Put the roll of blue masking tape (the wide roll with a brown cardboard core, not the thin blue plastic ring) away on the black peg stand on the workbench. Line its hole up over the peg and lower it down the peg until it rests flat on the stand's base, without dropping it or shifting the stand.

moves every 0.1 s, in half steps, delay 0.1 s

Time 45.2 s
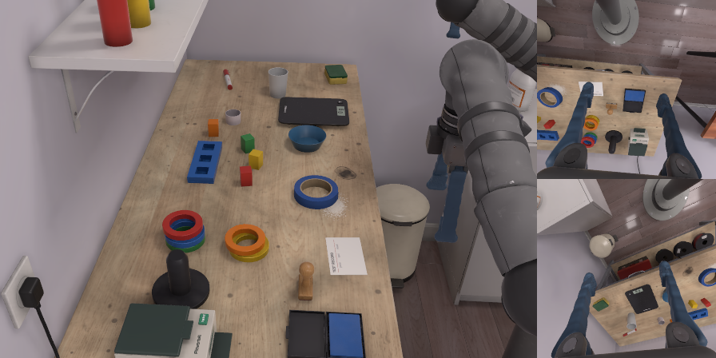C536 R626640623500600500469500405124e599595546 L571650435500600500487500401124e575614357

hold
L497504510
L490508524501500503500
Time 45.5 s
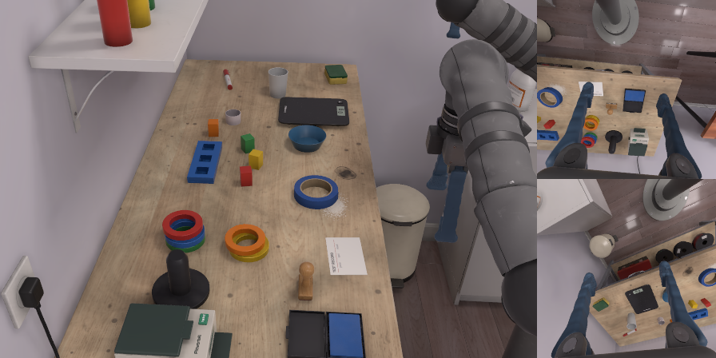C536 R626640623500600500469500405124e599595546 L571650435500600500487500401124e575614357

L478514549500498504500
L468522574500498507500
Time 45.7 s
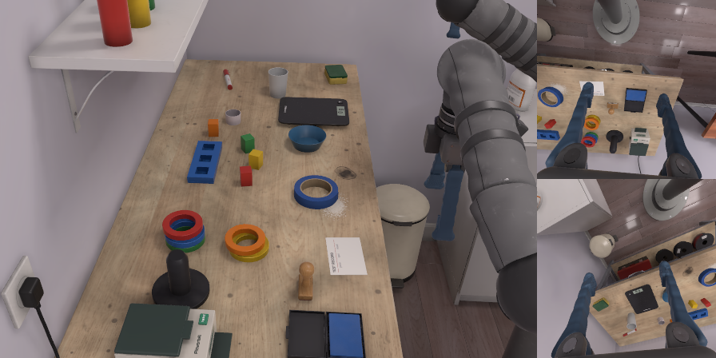C536 R626640623500600500469500405124e599595546 L570651437499600500487500401124e574614358

L458528594499496509500
L455532606501496510500
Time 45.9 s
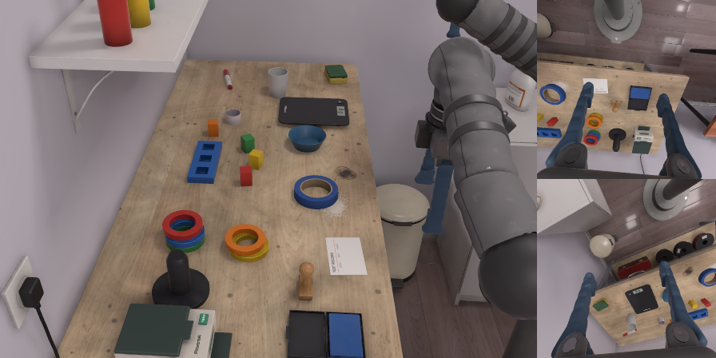C536 R626640623500600500469500405124e599595546 L567653444497600500488500401124e570613363

L452532611502496513500
L451534613503496514500
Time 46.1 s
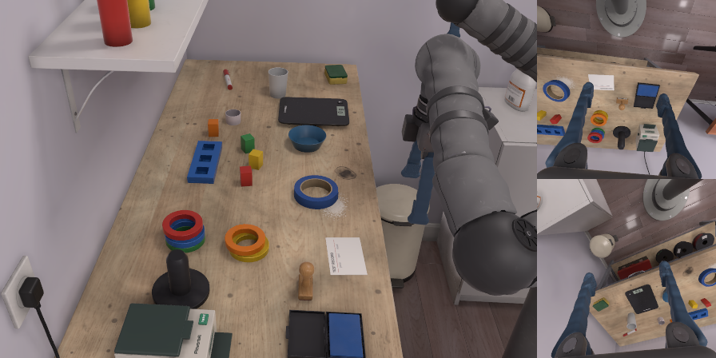C536 R626640623500600500469500405124e599595546 L563656454495600499489499401124e565613371

L451534613502494515500
L451534613502494515500
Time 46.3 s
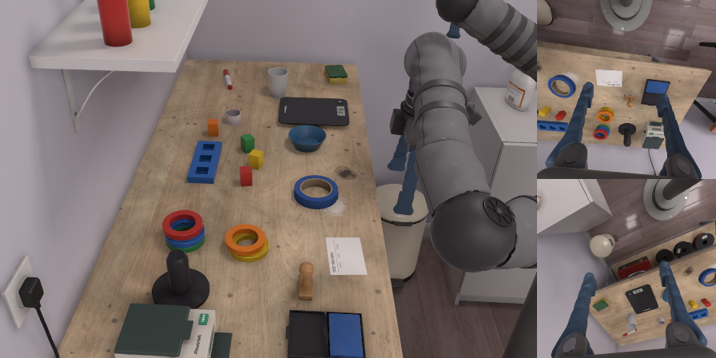C536 R626640623500600500469500405124e599595546 L559659464491600500490499400124e561613380

L451532613503494518500
L450532612503494518500
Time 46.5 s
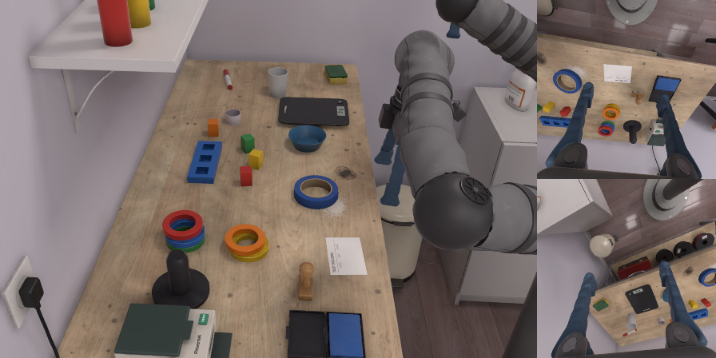C536 R626640623500600500469500405124e599595546 L554662474486599499493498400124e557612390

L450532612503494518500e479512606
L449534614501496517500e483516606
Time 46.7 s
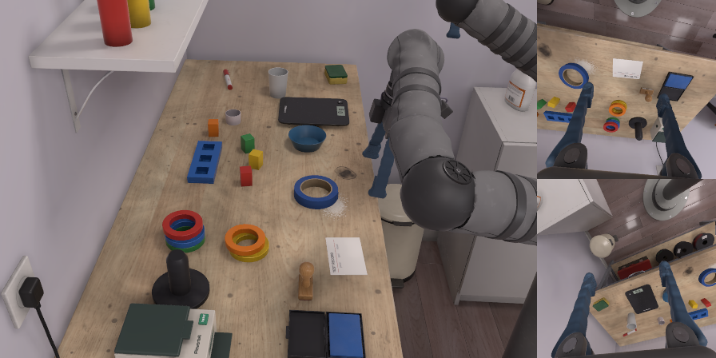C536 R626640623500600500469500405124e599595546 L551664481482598499494498400124e555613399

L451534613501496517500
L451532613503496518500
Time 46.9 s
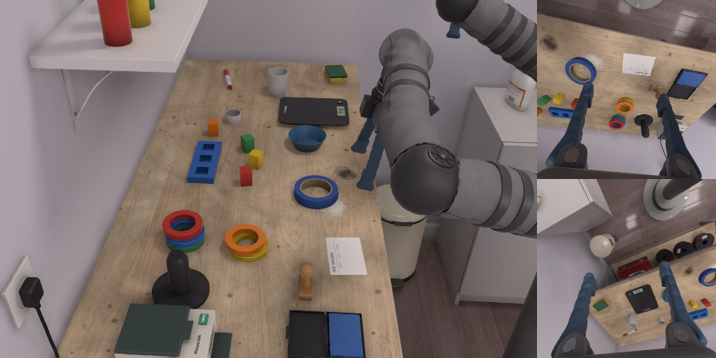C536 R626640623500600500469500405124e599595546 L545668494477597499496498400124e553614409

L451532613504494516500
L450534612504494516500
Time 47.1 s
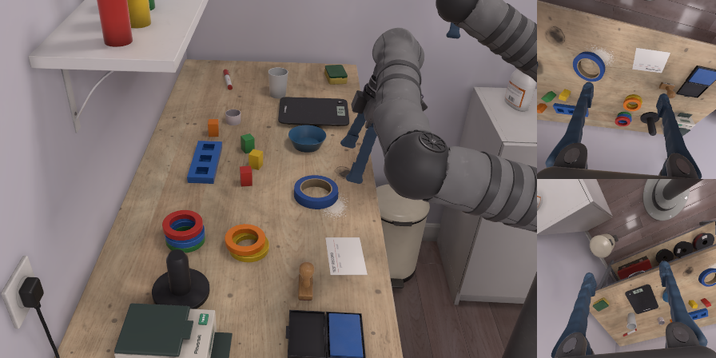C536 R626640623500600500469500405124e599595546 L541670504472596499498498400124e553615419

L452542609502494515500
L452552604502496515500e512540600
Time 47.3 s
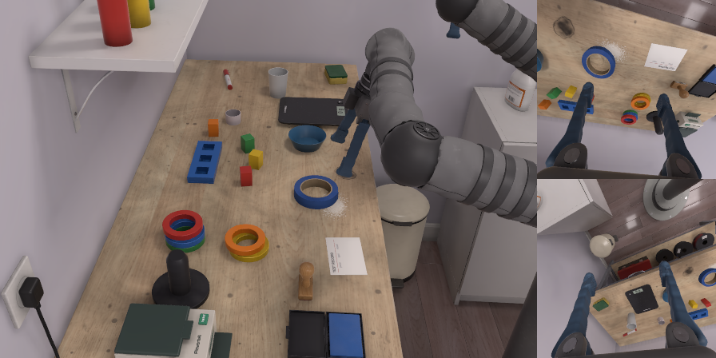C536 R626640623500600500469500405124e599595546 L537674514468595499500499400124e553616429

L457568595502496515500
L462582584503496514500
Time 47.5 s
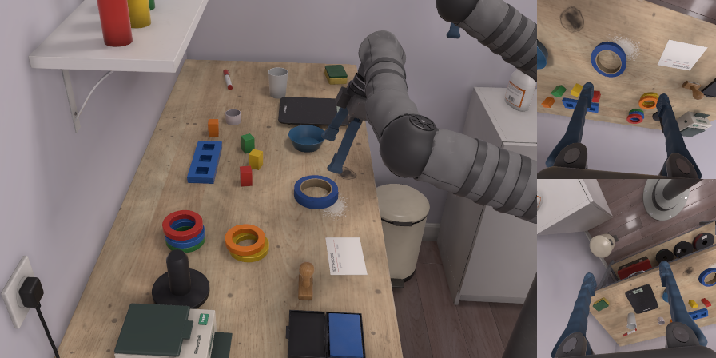C536 R626640623500600500469500405124e599595546 L533678523464593498502499400124e554618438

L470596566502498513500
L479604548
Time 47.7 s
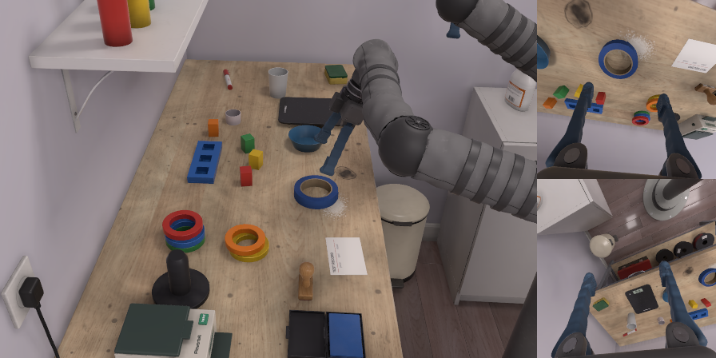C536 R626640623500600500469500405124e599595546 L530686530461592498503499400124e556624446

L487598530501500505500
L493580516502500504500e502538515
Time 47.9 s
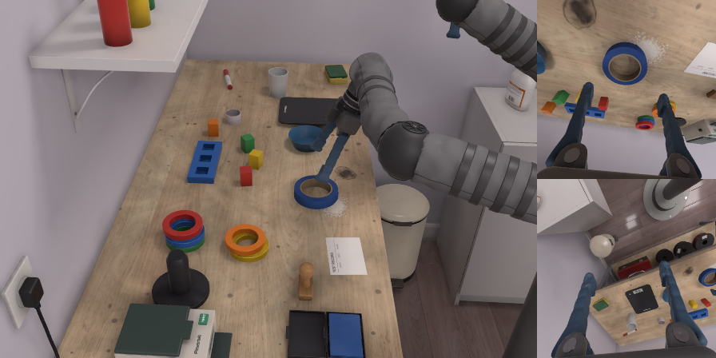C536 R626640623500600500469500405124e599595546 L528695534459591497504499400124e557629451

L496552507
L499526502
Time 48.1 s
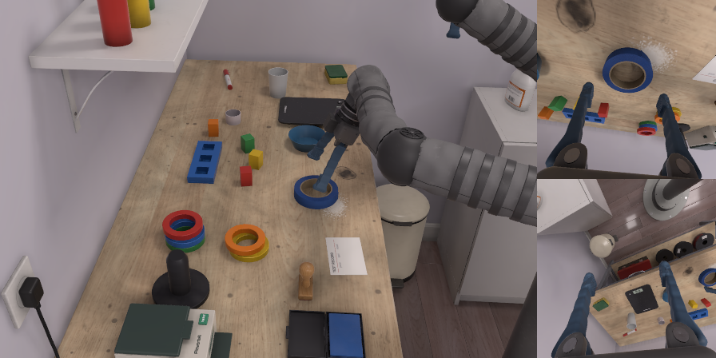C536 R626640623500600500469500405124e599595546 L527701535458591498504499400124e558634454

hold
L498502499
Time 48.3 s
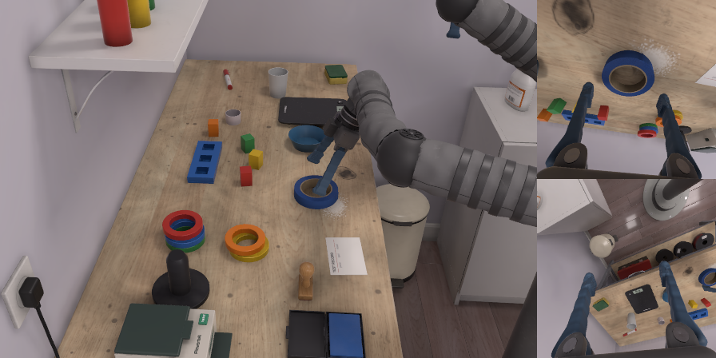C536 R626640623500600500469500405124e599595546 L527704535458591498504500400124e558634454

hold
hold
L500502500
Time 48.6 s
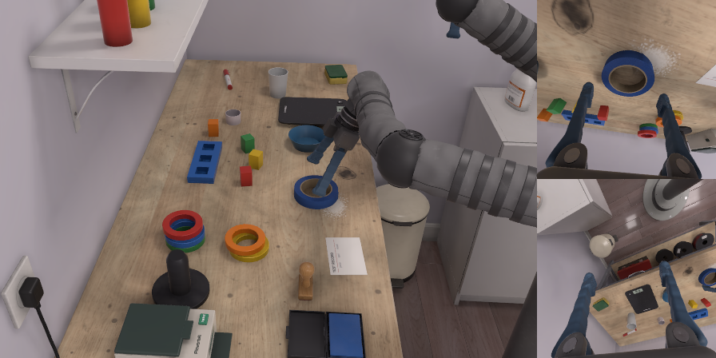C536 R626640623500600500469500405124e599595546 L527704535458591498504500400124e557635454

L500514500
L498530499
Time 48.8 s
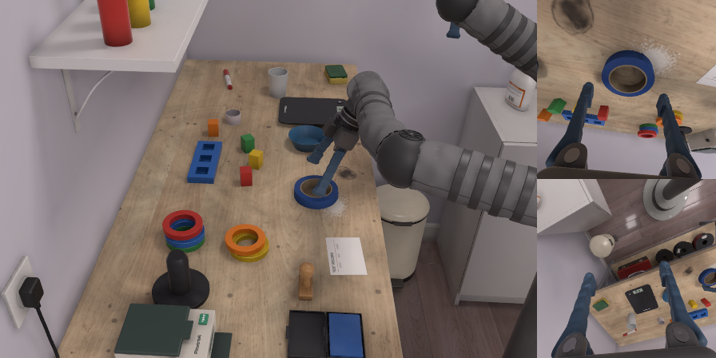C536 R626640623500600500469500405124e599595546 L527704535458591498504500400124e557635454

L498542499
L498546499
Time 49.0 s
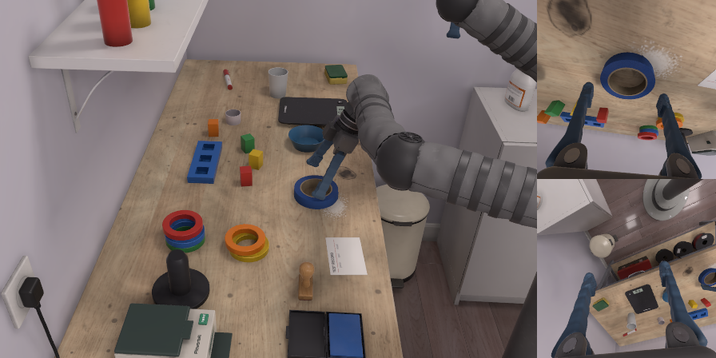C536 R626640623500600500469500405124e599595546 L527707535458591498504500400124e557636454

L500544500
L500538500
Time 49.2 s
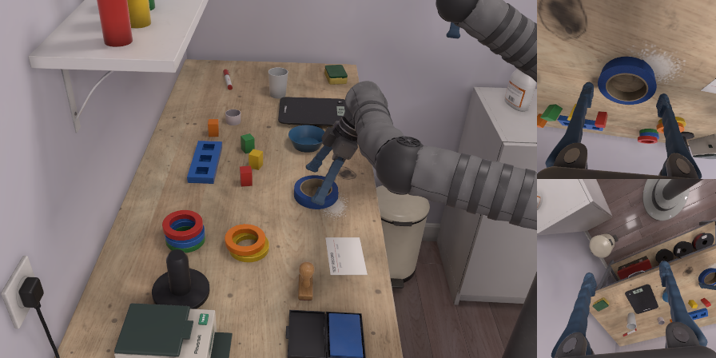C536 R626640623500600500469500405124e599595546 L527712535458591498504500400124e557638454

L500524500
hold
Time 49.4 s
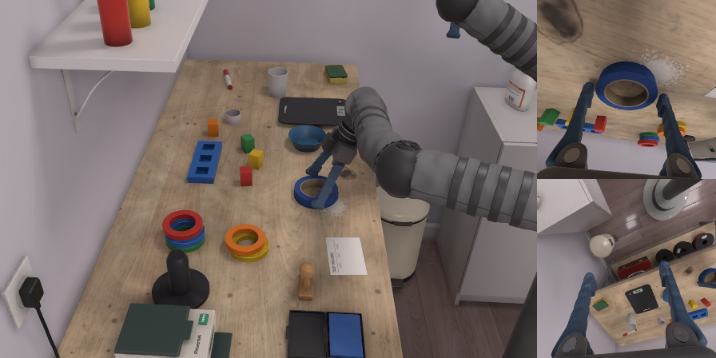C536 R626640623500600500469500405124e599595546 L527715535458591498504500400124e558640454

hold
L500500500500500500460
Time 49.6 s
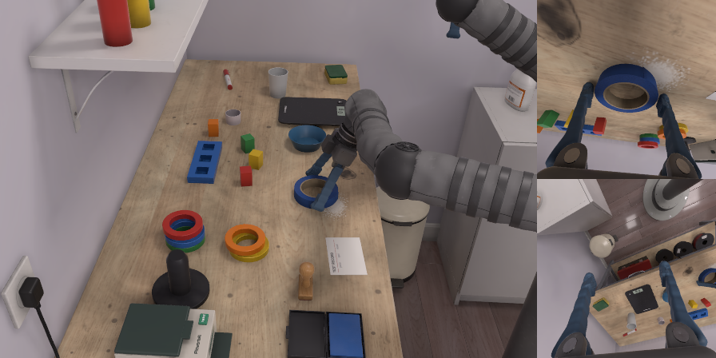C536 R626640623500600500469500405124e599595546 L527716535458591498504500400124e558641454

L500500500500500500460
L500500500500500500460
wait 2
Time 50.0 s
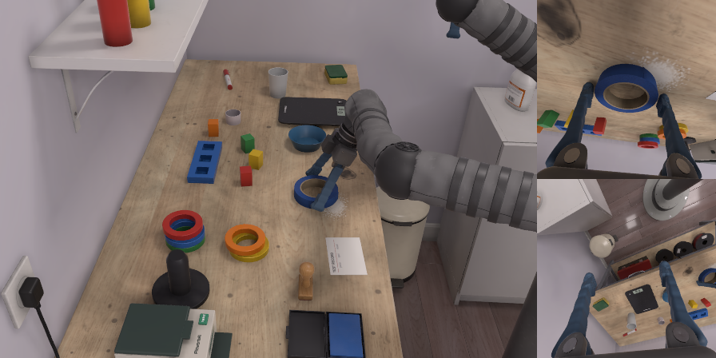C536 R626640623500600500469500405124e599595546 L527716535458591498504500400124e558641454

L500500500500500500460
L500498500500500500490
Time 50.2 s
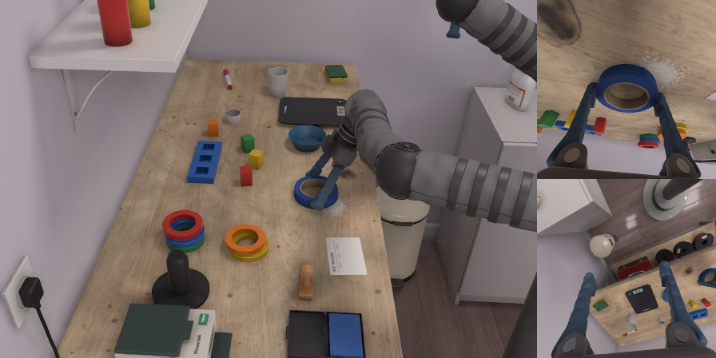C536 R626640623500600500469500405124e599595546 L527716535458591498504500400111e558641454

L500498500500500500490
L500498500500500500490
L500500500
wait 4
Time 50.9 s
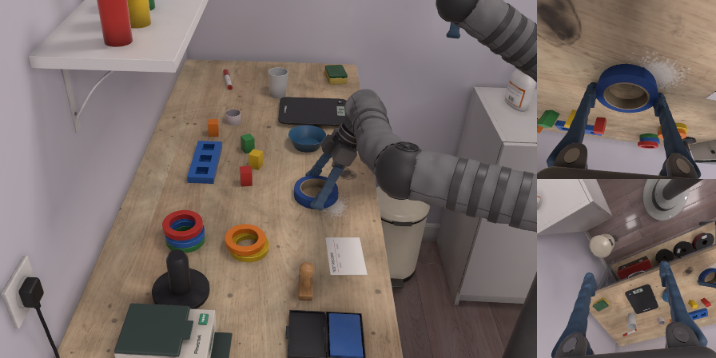C536 R626640623500600500469500405124e599595546 L527716535458591498504500400111e558641454

L500482500
L500460500
L498426499e497458493
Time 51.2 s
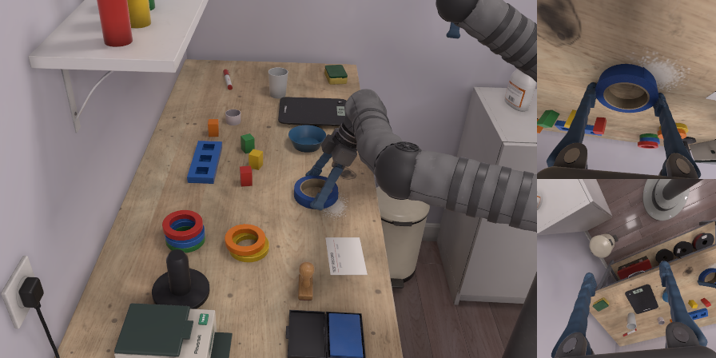C536 R626640623500600500469500405124e599595546 L527715535458591498504500400111e558641454

L494404494e497444489
L483388481e494434478
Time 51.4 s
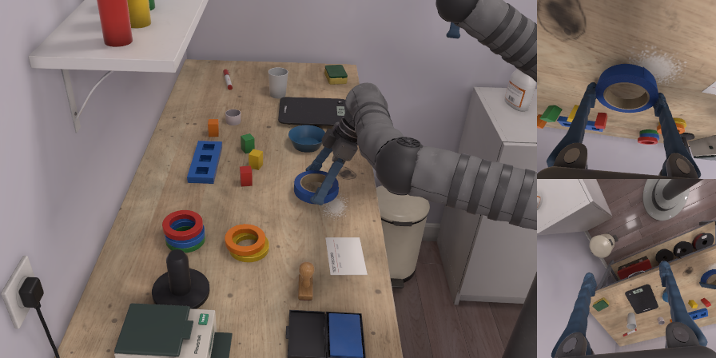C536 R626640623500600500469500405124e599595546 L527710535458591499504500400111e557638454

L471388466e493432465
L451404445
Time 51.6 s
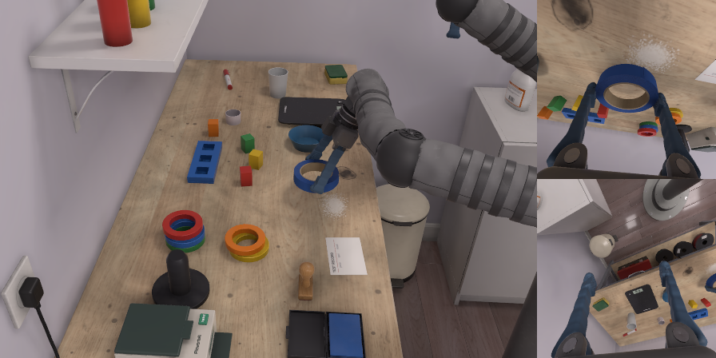C536 R626640623500600500469500405124e599595546 L526700534458591499503500400111e557632452

L435426429
L422454416
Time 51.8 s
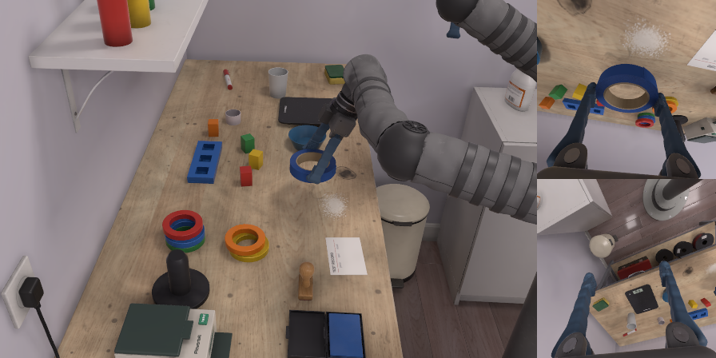C536 R626640623500600500469500405124e599595546 L522690530458591499503500400111e556626448

L416474410
L414490407
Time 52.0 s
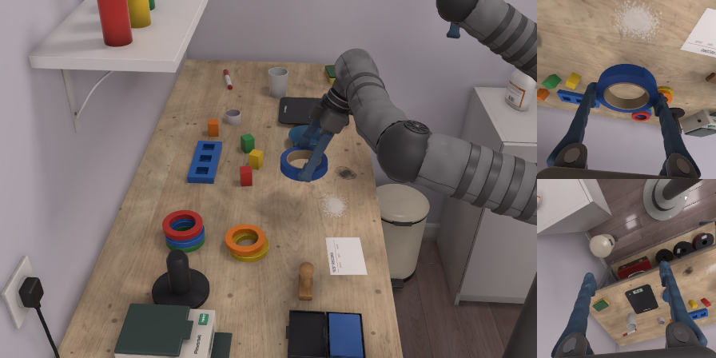C536 R626640623500600500469500405124e599595547 L515686523458591499504500400111e554623441

L413496404e483508423
L413500404e487514425
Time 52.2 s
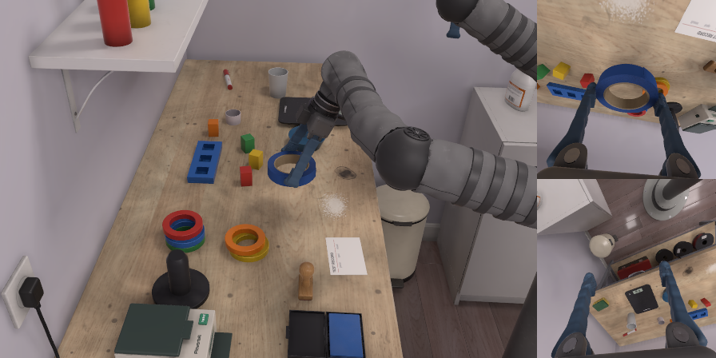C536 R626640623500600500469500405124e599594547 L508684515458591499504500400111e553623434

L413500404
L412500406499498502500
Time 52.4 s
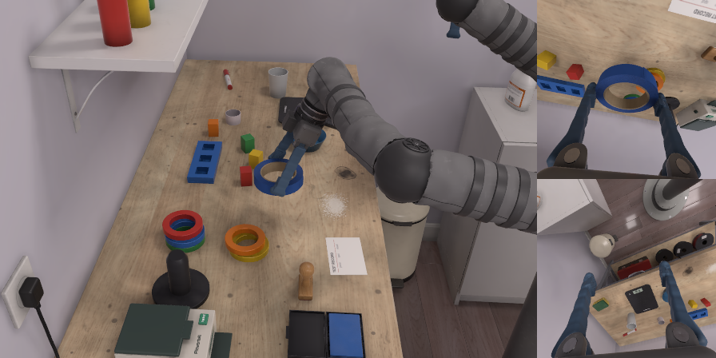C536 R626640623500600500469500405124e599594547 L502684508458591499503500400111e551624427

L412498406
L414500407
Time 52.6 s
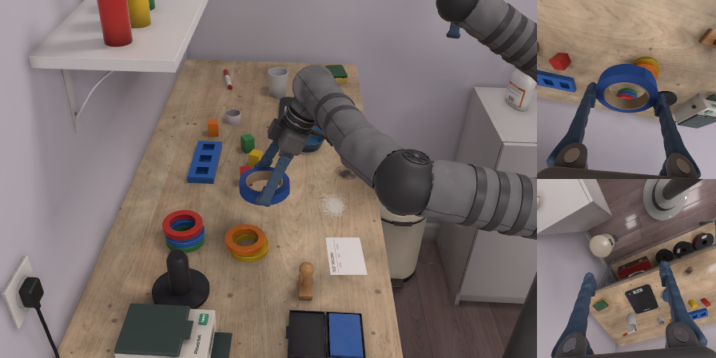C536 R626640623500600500469500405124e599594547 L492684497458591498504500400111e550625421

L413500404
L413500404
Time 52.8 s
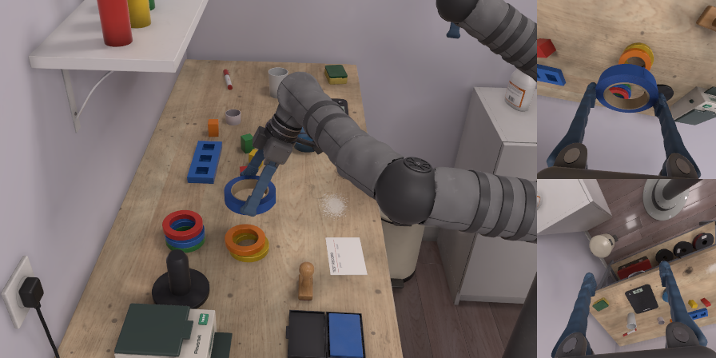C536 R626640623500600500469500405124e599595547 L484684489458591498504500400111e550625416

L413498404
L412498406
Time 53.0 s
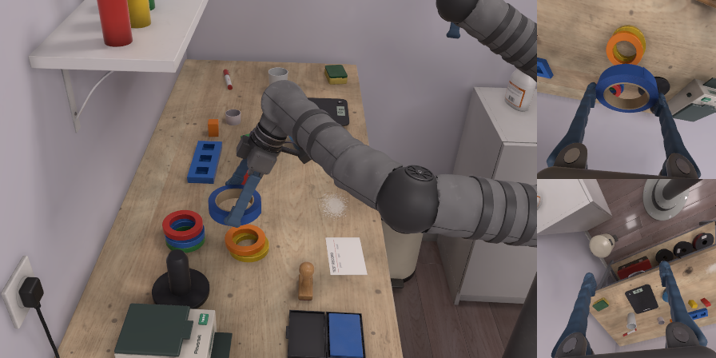C536 R626640623500600500469500405124e599595546 L477684481458591498504500400111e550626412

L414498407
L415500408e498520487
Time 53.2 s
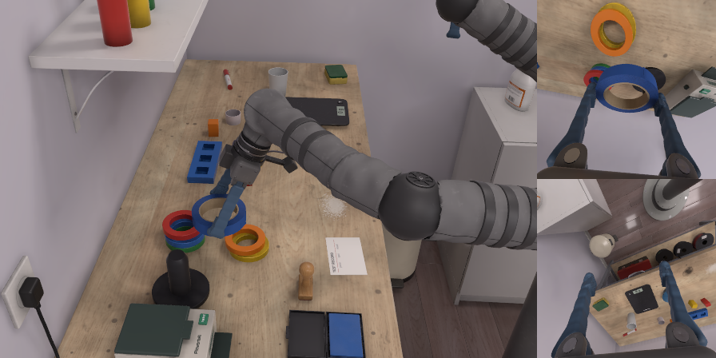C536 R626640623500600500469500405124e599595546 L469684472458591498504500400111e550627410

L420500411
L435500426
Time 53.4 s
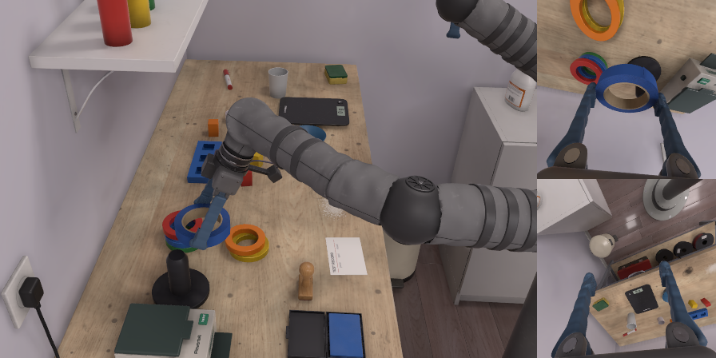C536 R626640623500600500469500405124e599595546 L461684464458591498504500400111e550628409

L450498447
L471498471
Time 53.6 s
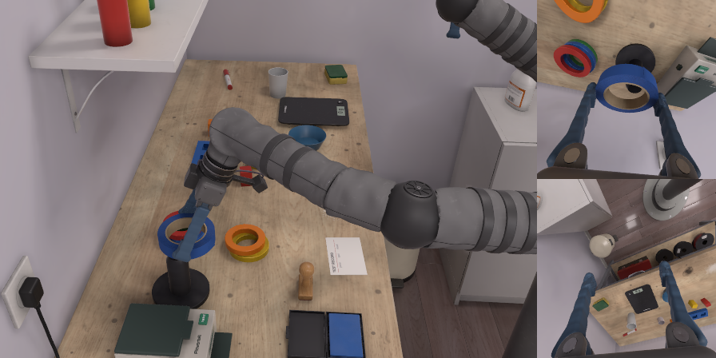C536 R626640623500600500469500405124e599595546 L456684458458591498504500400111e550630409

L485498486
hold
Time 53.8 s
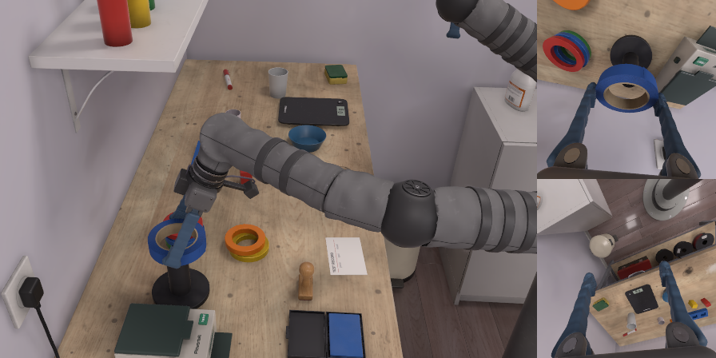C536 R626640623500600500469500405124e599595546 L451684453458591498504500400111e550630410

hold
hold
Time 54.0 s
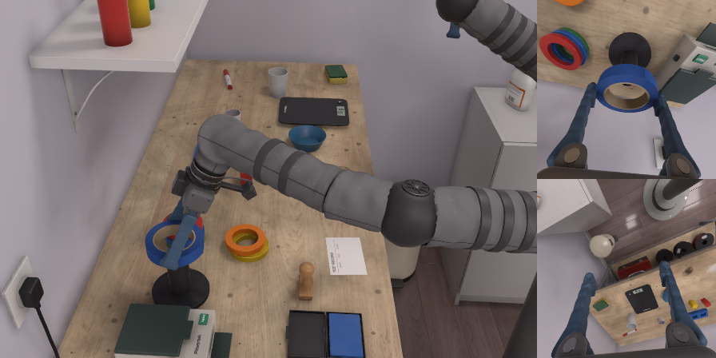C536 R626640623500600500469500405124e599595546 L451684452458591498504500400111e550630411

L500516500
L499538502
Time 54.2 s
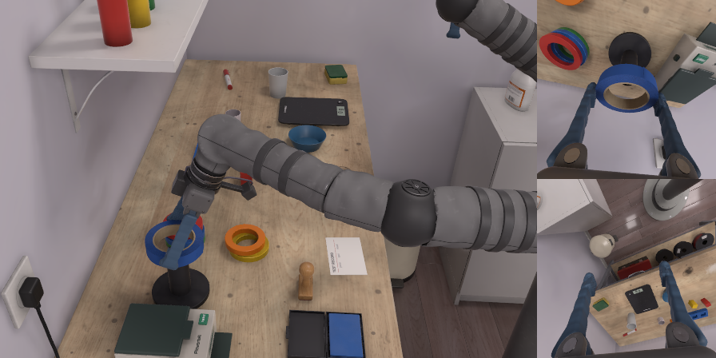C536 R626640623500600500469500405124e599595546 L451684452457590498504500400111e550630411

L499564502
L499582502
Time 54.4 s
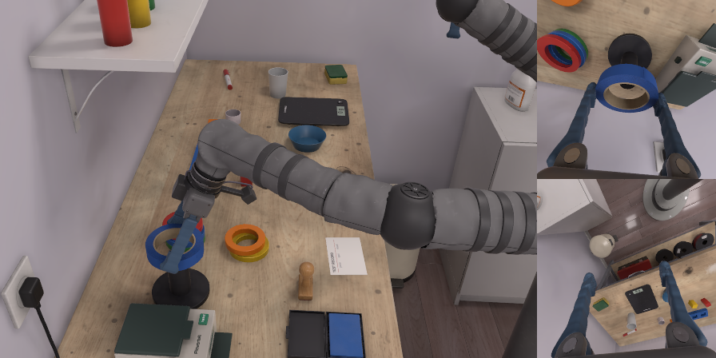C536 R626640623500600500469500405124e599595546 L450688453457590498504500400111e550631411

L502592501
L502594501
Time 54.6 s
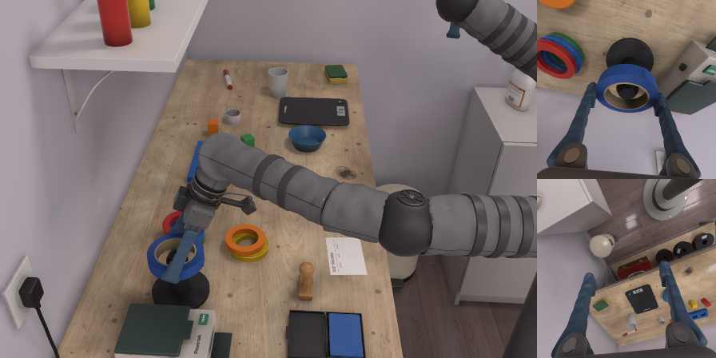C536 R626640623500600500469500405124e599595546 L450696453458591498505500400111e549635411

L500584500
L500568500
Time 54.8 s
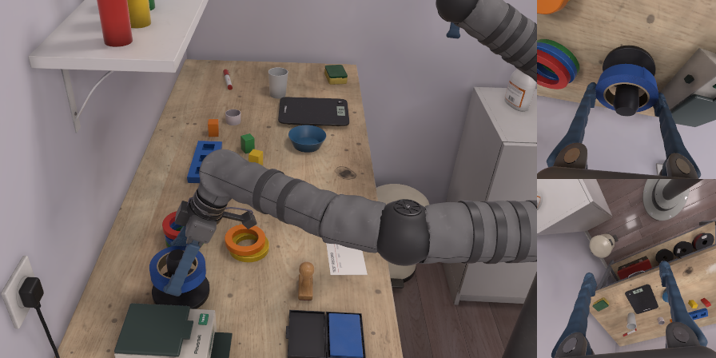C536 R626640623500600500469500405124e599595546 L451704453458591498505500400111e549639410

L500548500
L500532500
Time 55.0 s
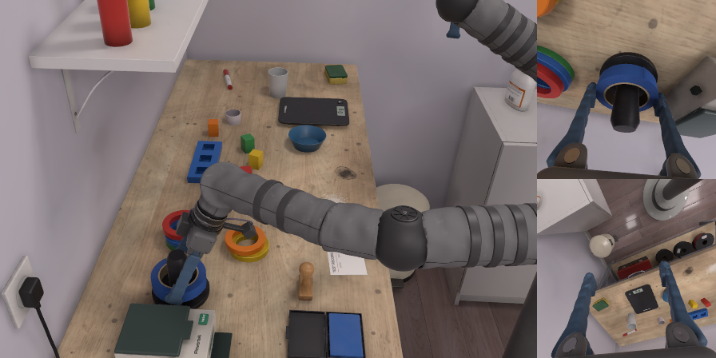C536 R626640623500600500469500405124e599595546 L450709453458591498504500400111e549643411

L500516500
hold
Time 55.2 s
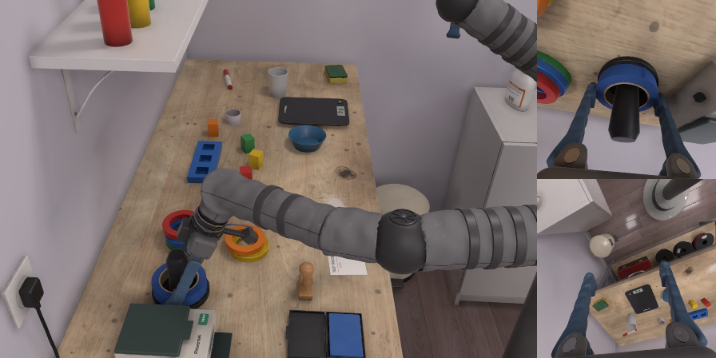C536 R626640623500600500469500405124e599595546 L450713453457590498505500400111e549645411

hold
L500502500500500500514
hold
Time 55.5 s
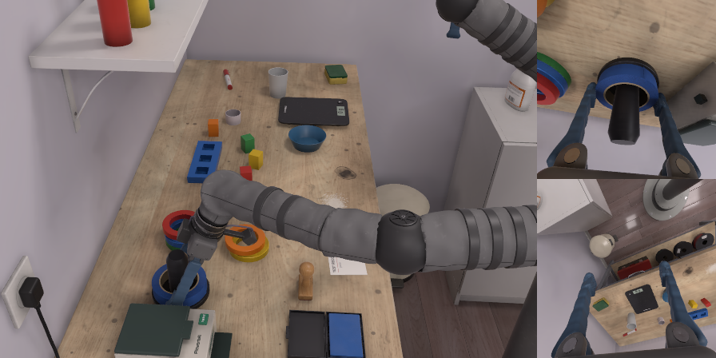C536 R626640623500600500469500405124e599595546 L450713453458591498505500400111e549645411

hold
hold
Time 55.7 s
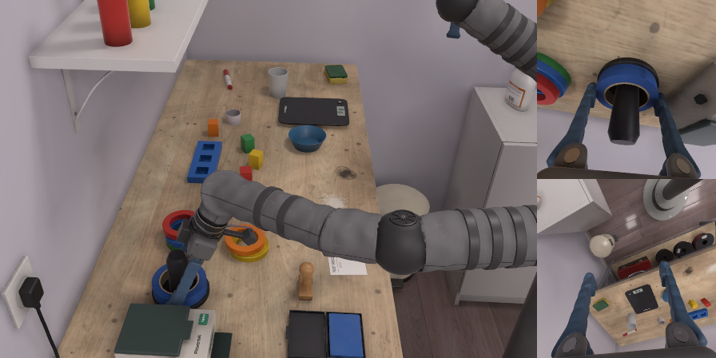C536 R626640623500600500469500405124e599595546 L451713453458591498505500400118e549645411

L502496501
L500482500
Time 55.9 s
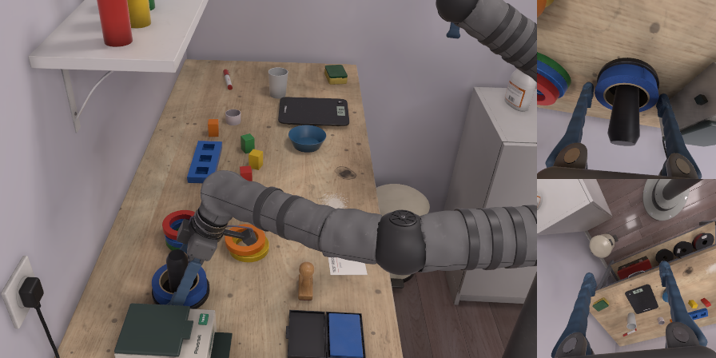C536 R626640623500600500469500405124e599595546 L450713453458591498504500400124e549645411

L503462499
L510436499
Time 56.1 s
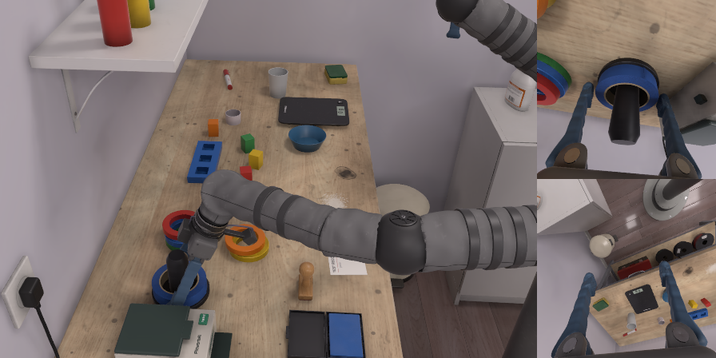C536 R626640623500600500469500405124e599595546 L451713453457590498504500400124e549645411

L523414500
L544404501
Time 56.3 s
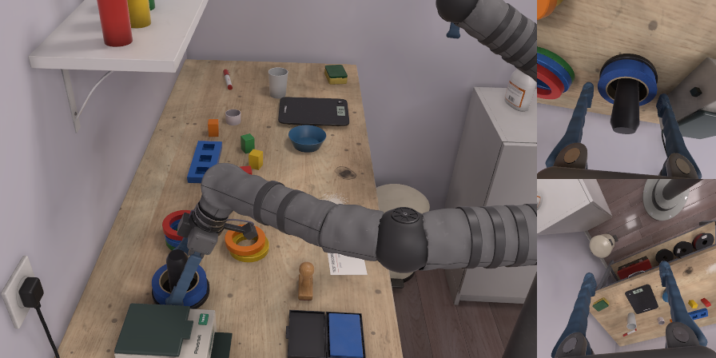C536 R626640623500600500469500405124e599595546 L451708453457590498504500400124e549642410

L563406503
L575416503e514452429
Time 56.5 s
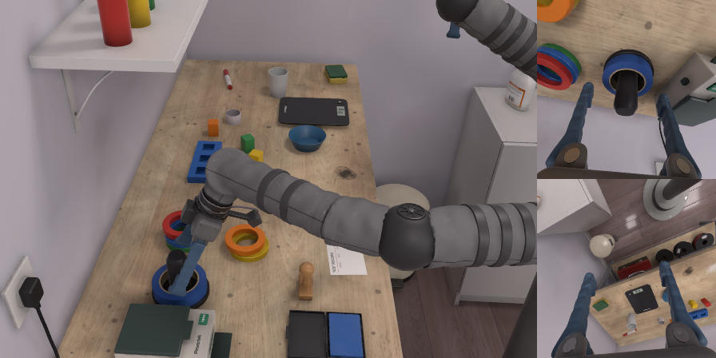C536 R626640623500600500469500405124e599595546 L453701453457590498504500400124e550637405

L578426502
L566444502
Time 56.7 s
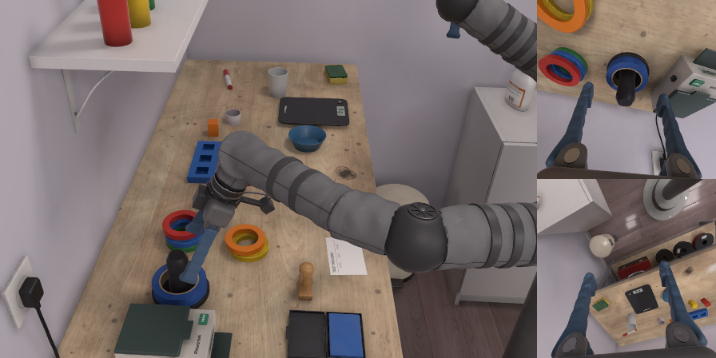C536 R626640623500600500469500405124e599595547 L459693453457590498504500400124e551632399

L548460501
L527480502
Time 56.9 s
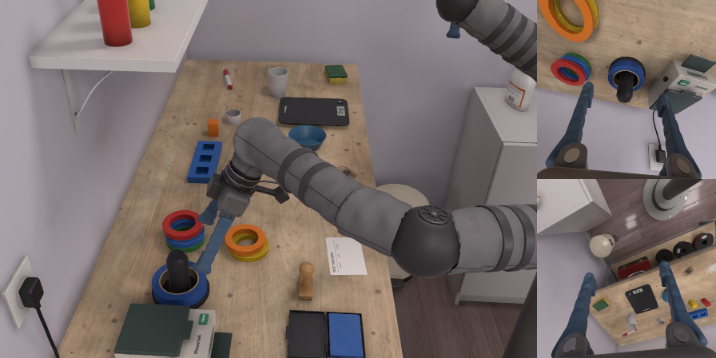C536 R626640623500600500469500405124e599595547 L467685453456590498504500400124e552629394

L512492500
hold
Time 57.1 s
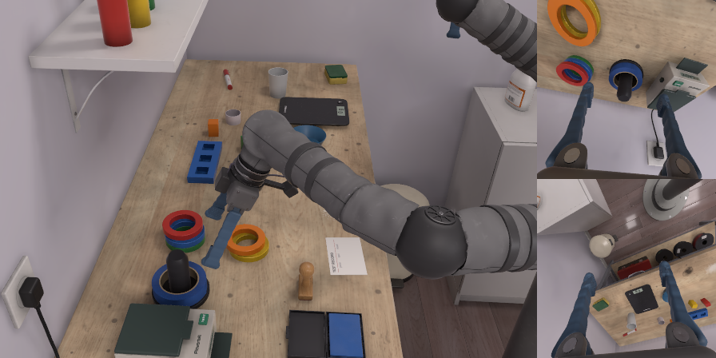C536 R626640623500600500469500405124e599595547 L470683453457590498504500400124e553627392

hold
hold
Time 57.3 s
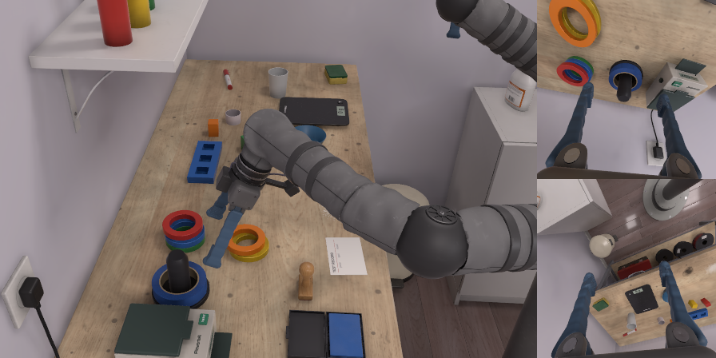C536 R626640623500600500469500405124e599595546 L471683453457590498504500400124e553627392

hold
hold
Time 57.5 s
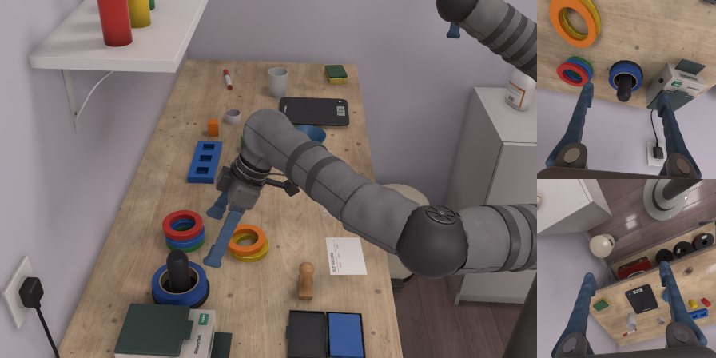C536 R626640623500600500469500405124e599595546 L471683453457590498504500400124e553627392

hold
hold
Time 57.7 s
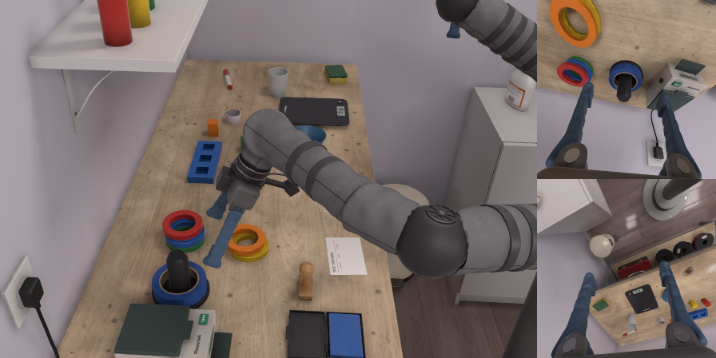C536 R626640623500600500469500405124e599595546 L471683453457590498504500400124e553627392

hold
hold
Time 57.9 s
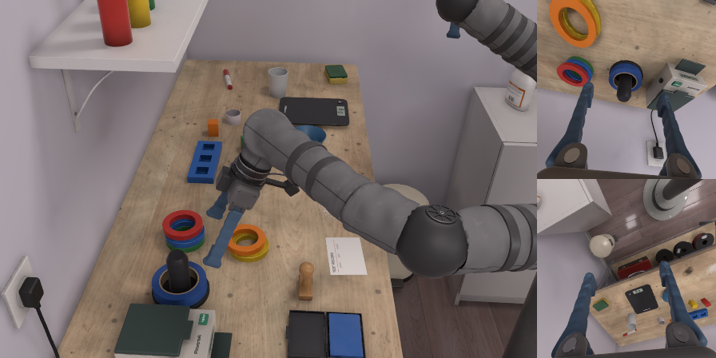C536 R626640623500600500469500405124e599595546 L471683453457590498504500400124e553627392

done
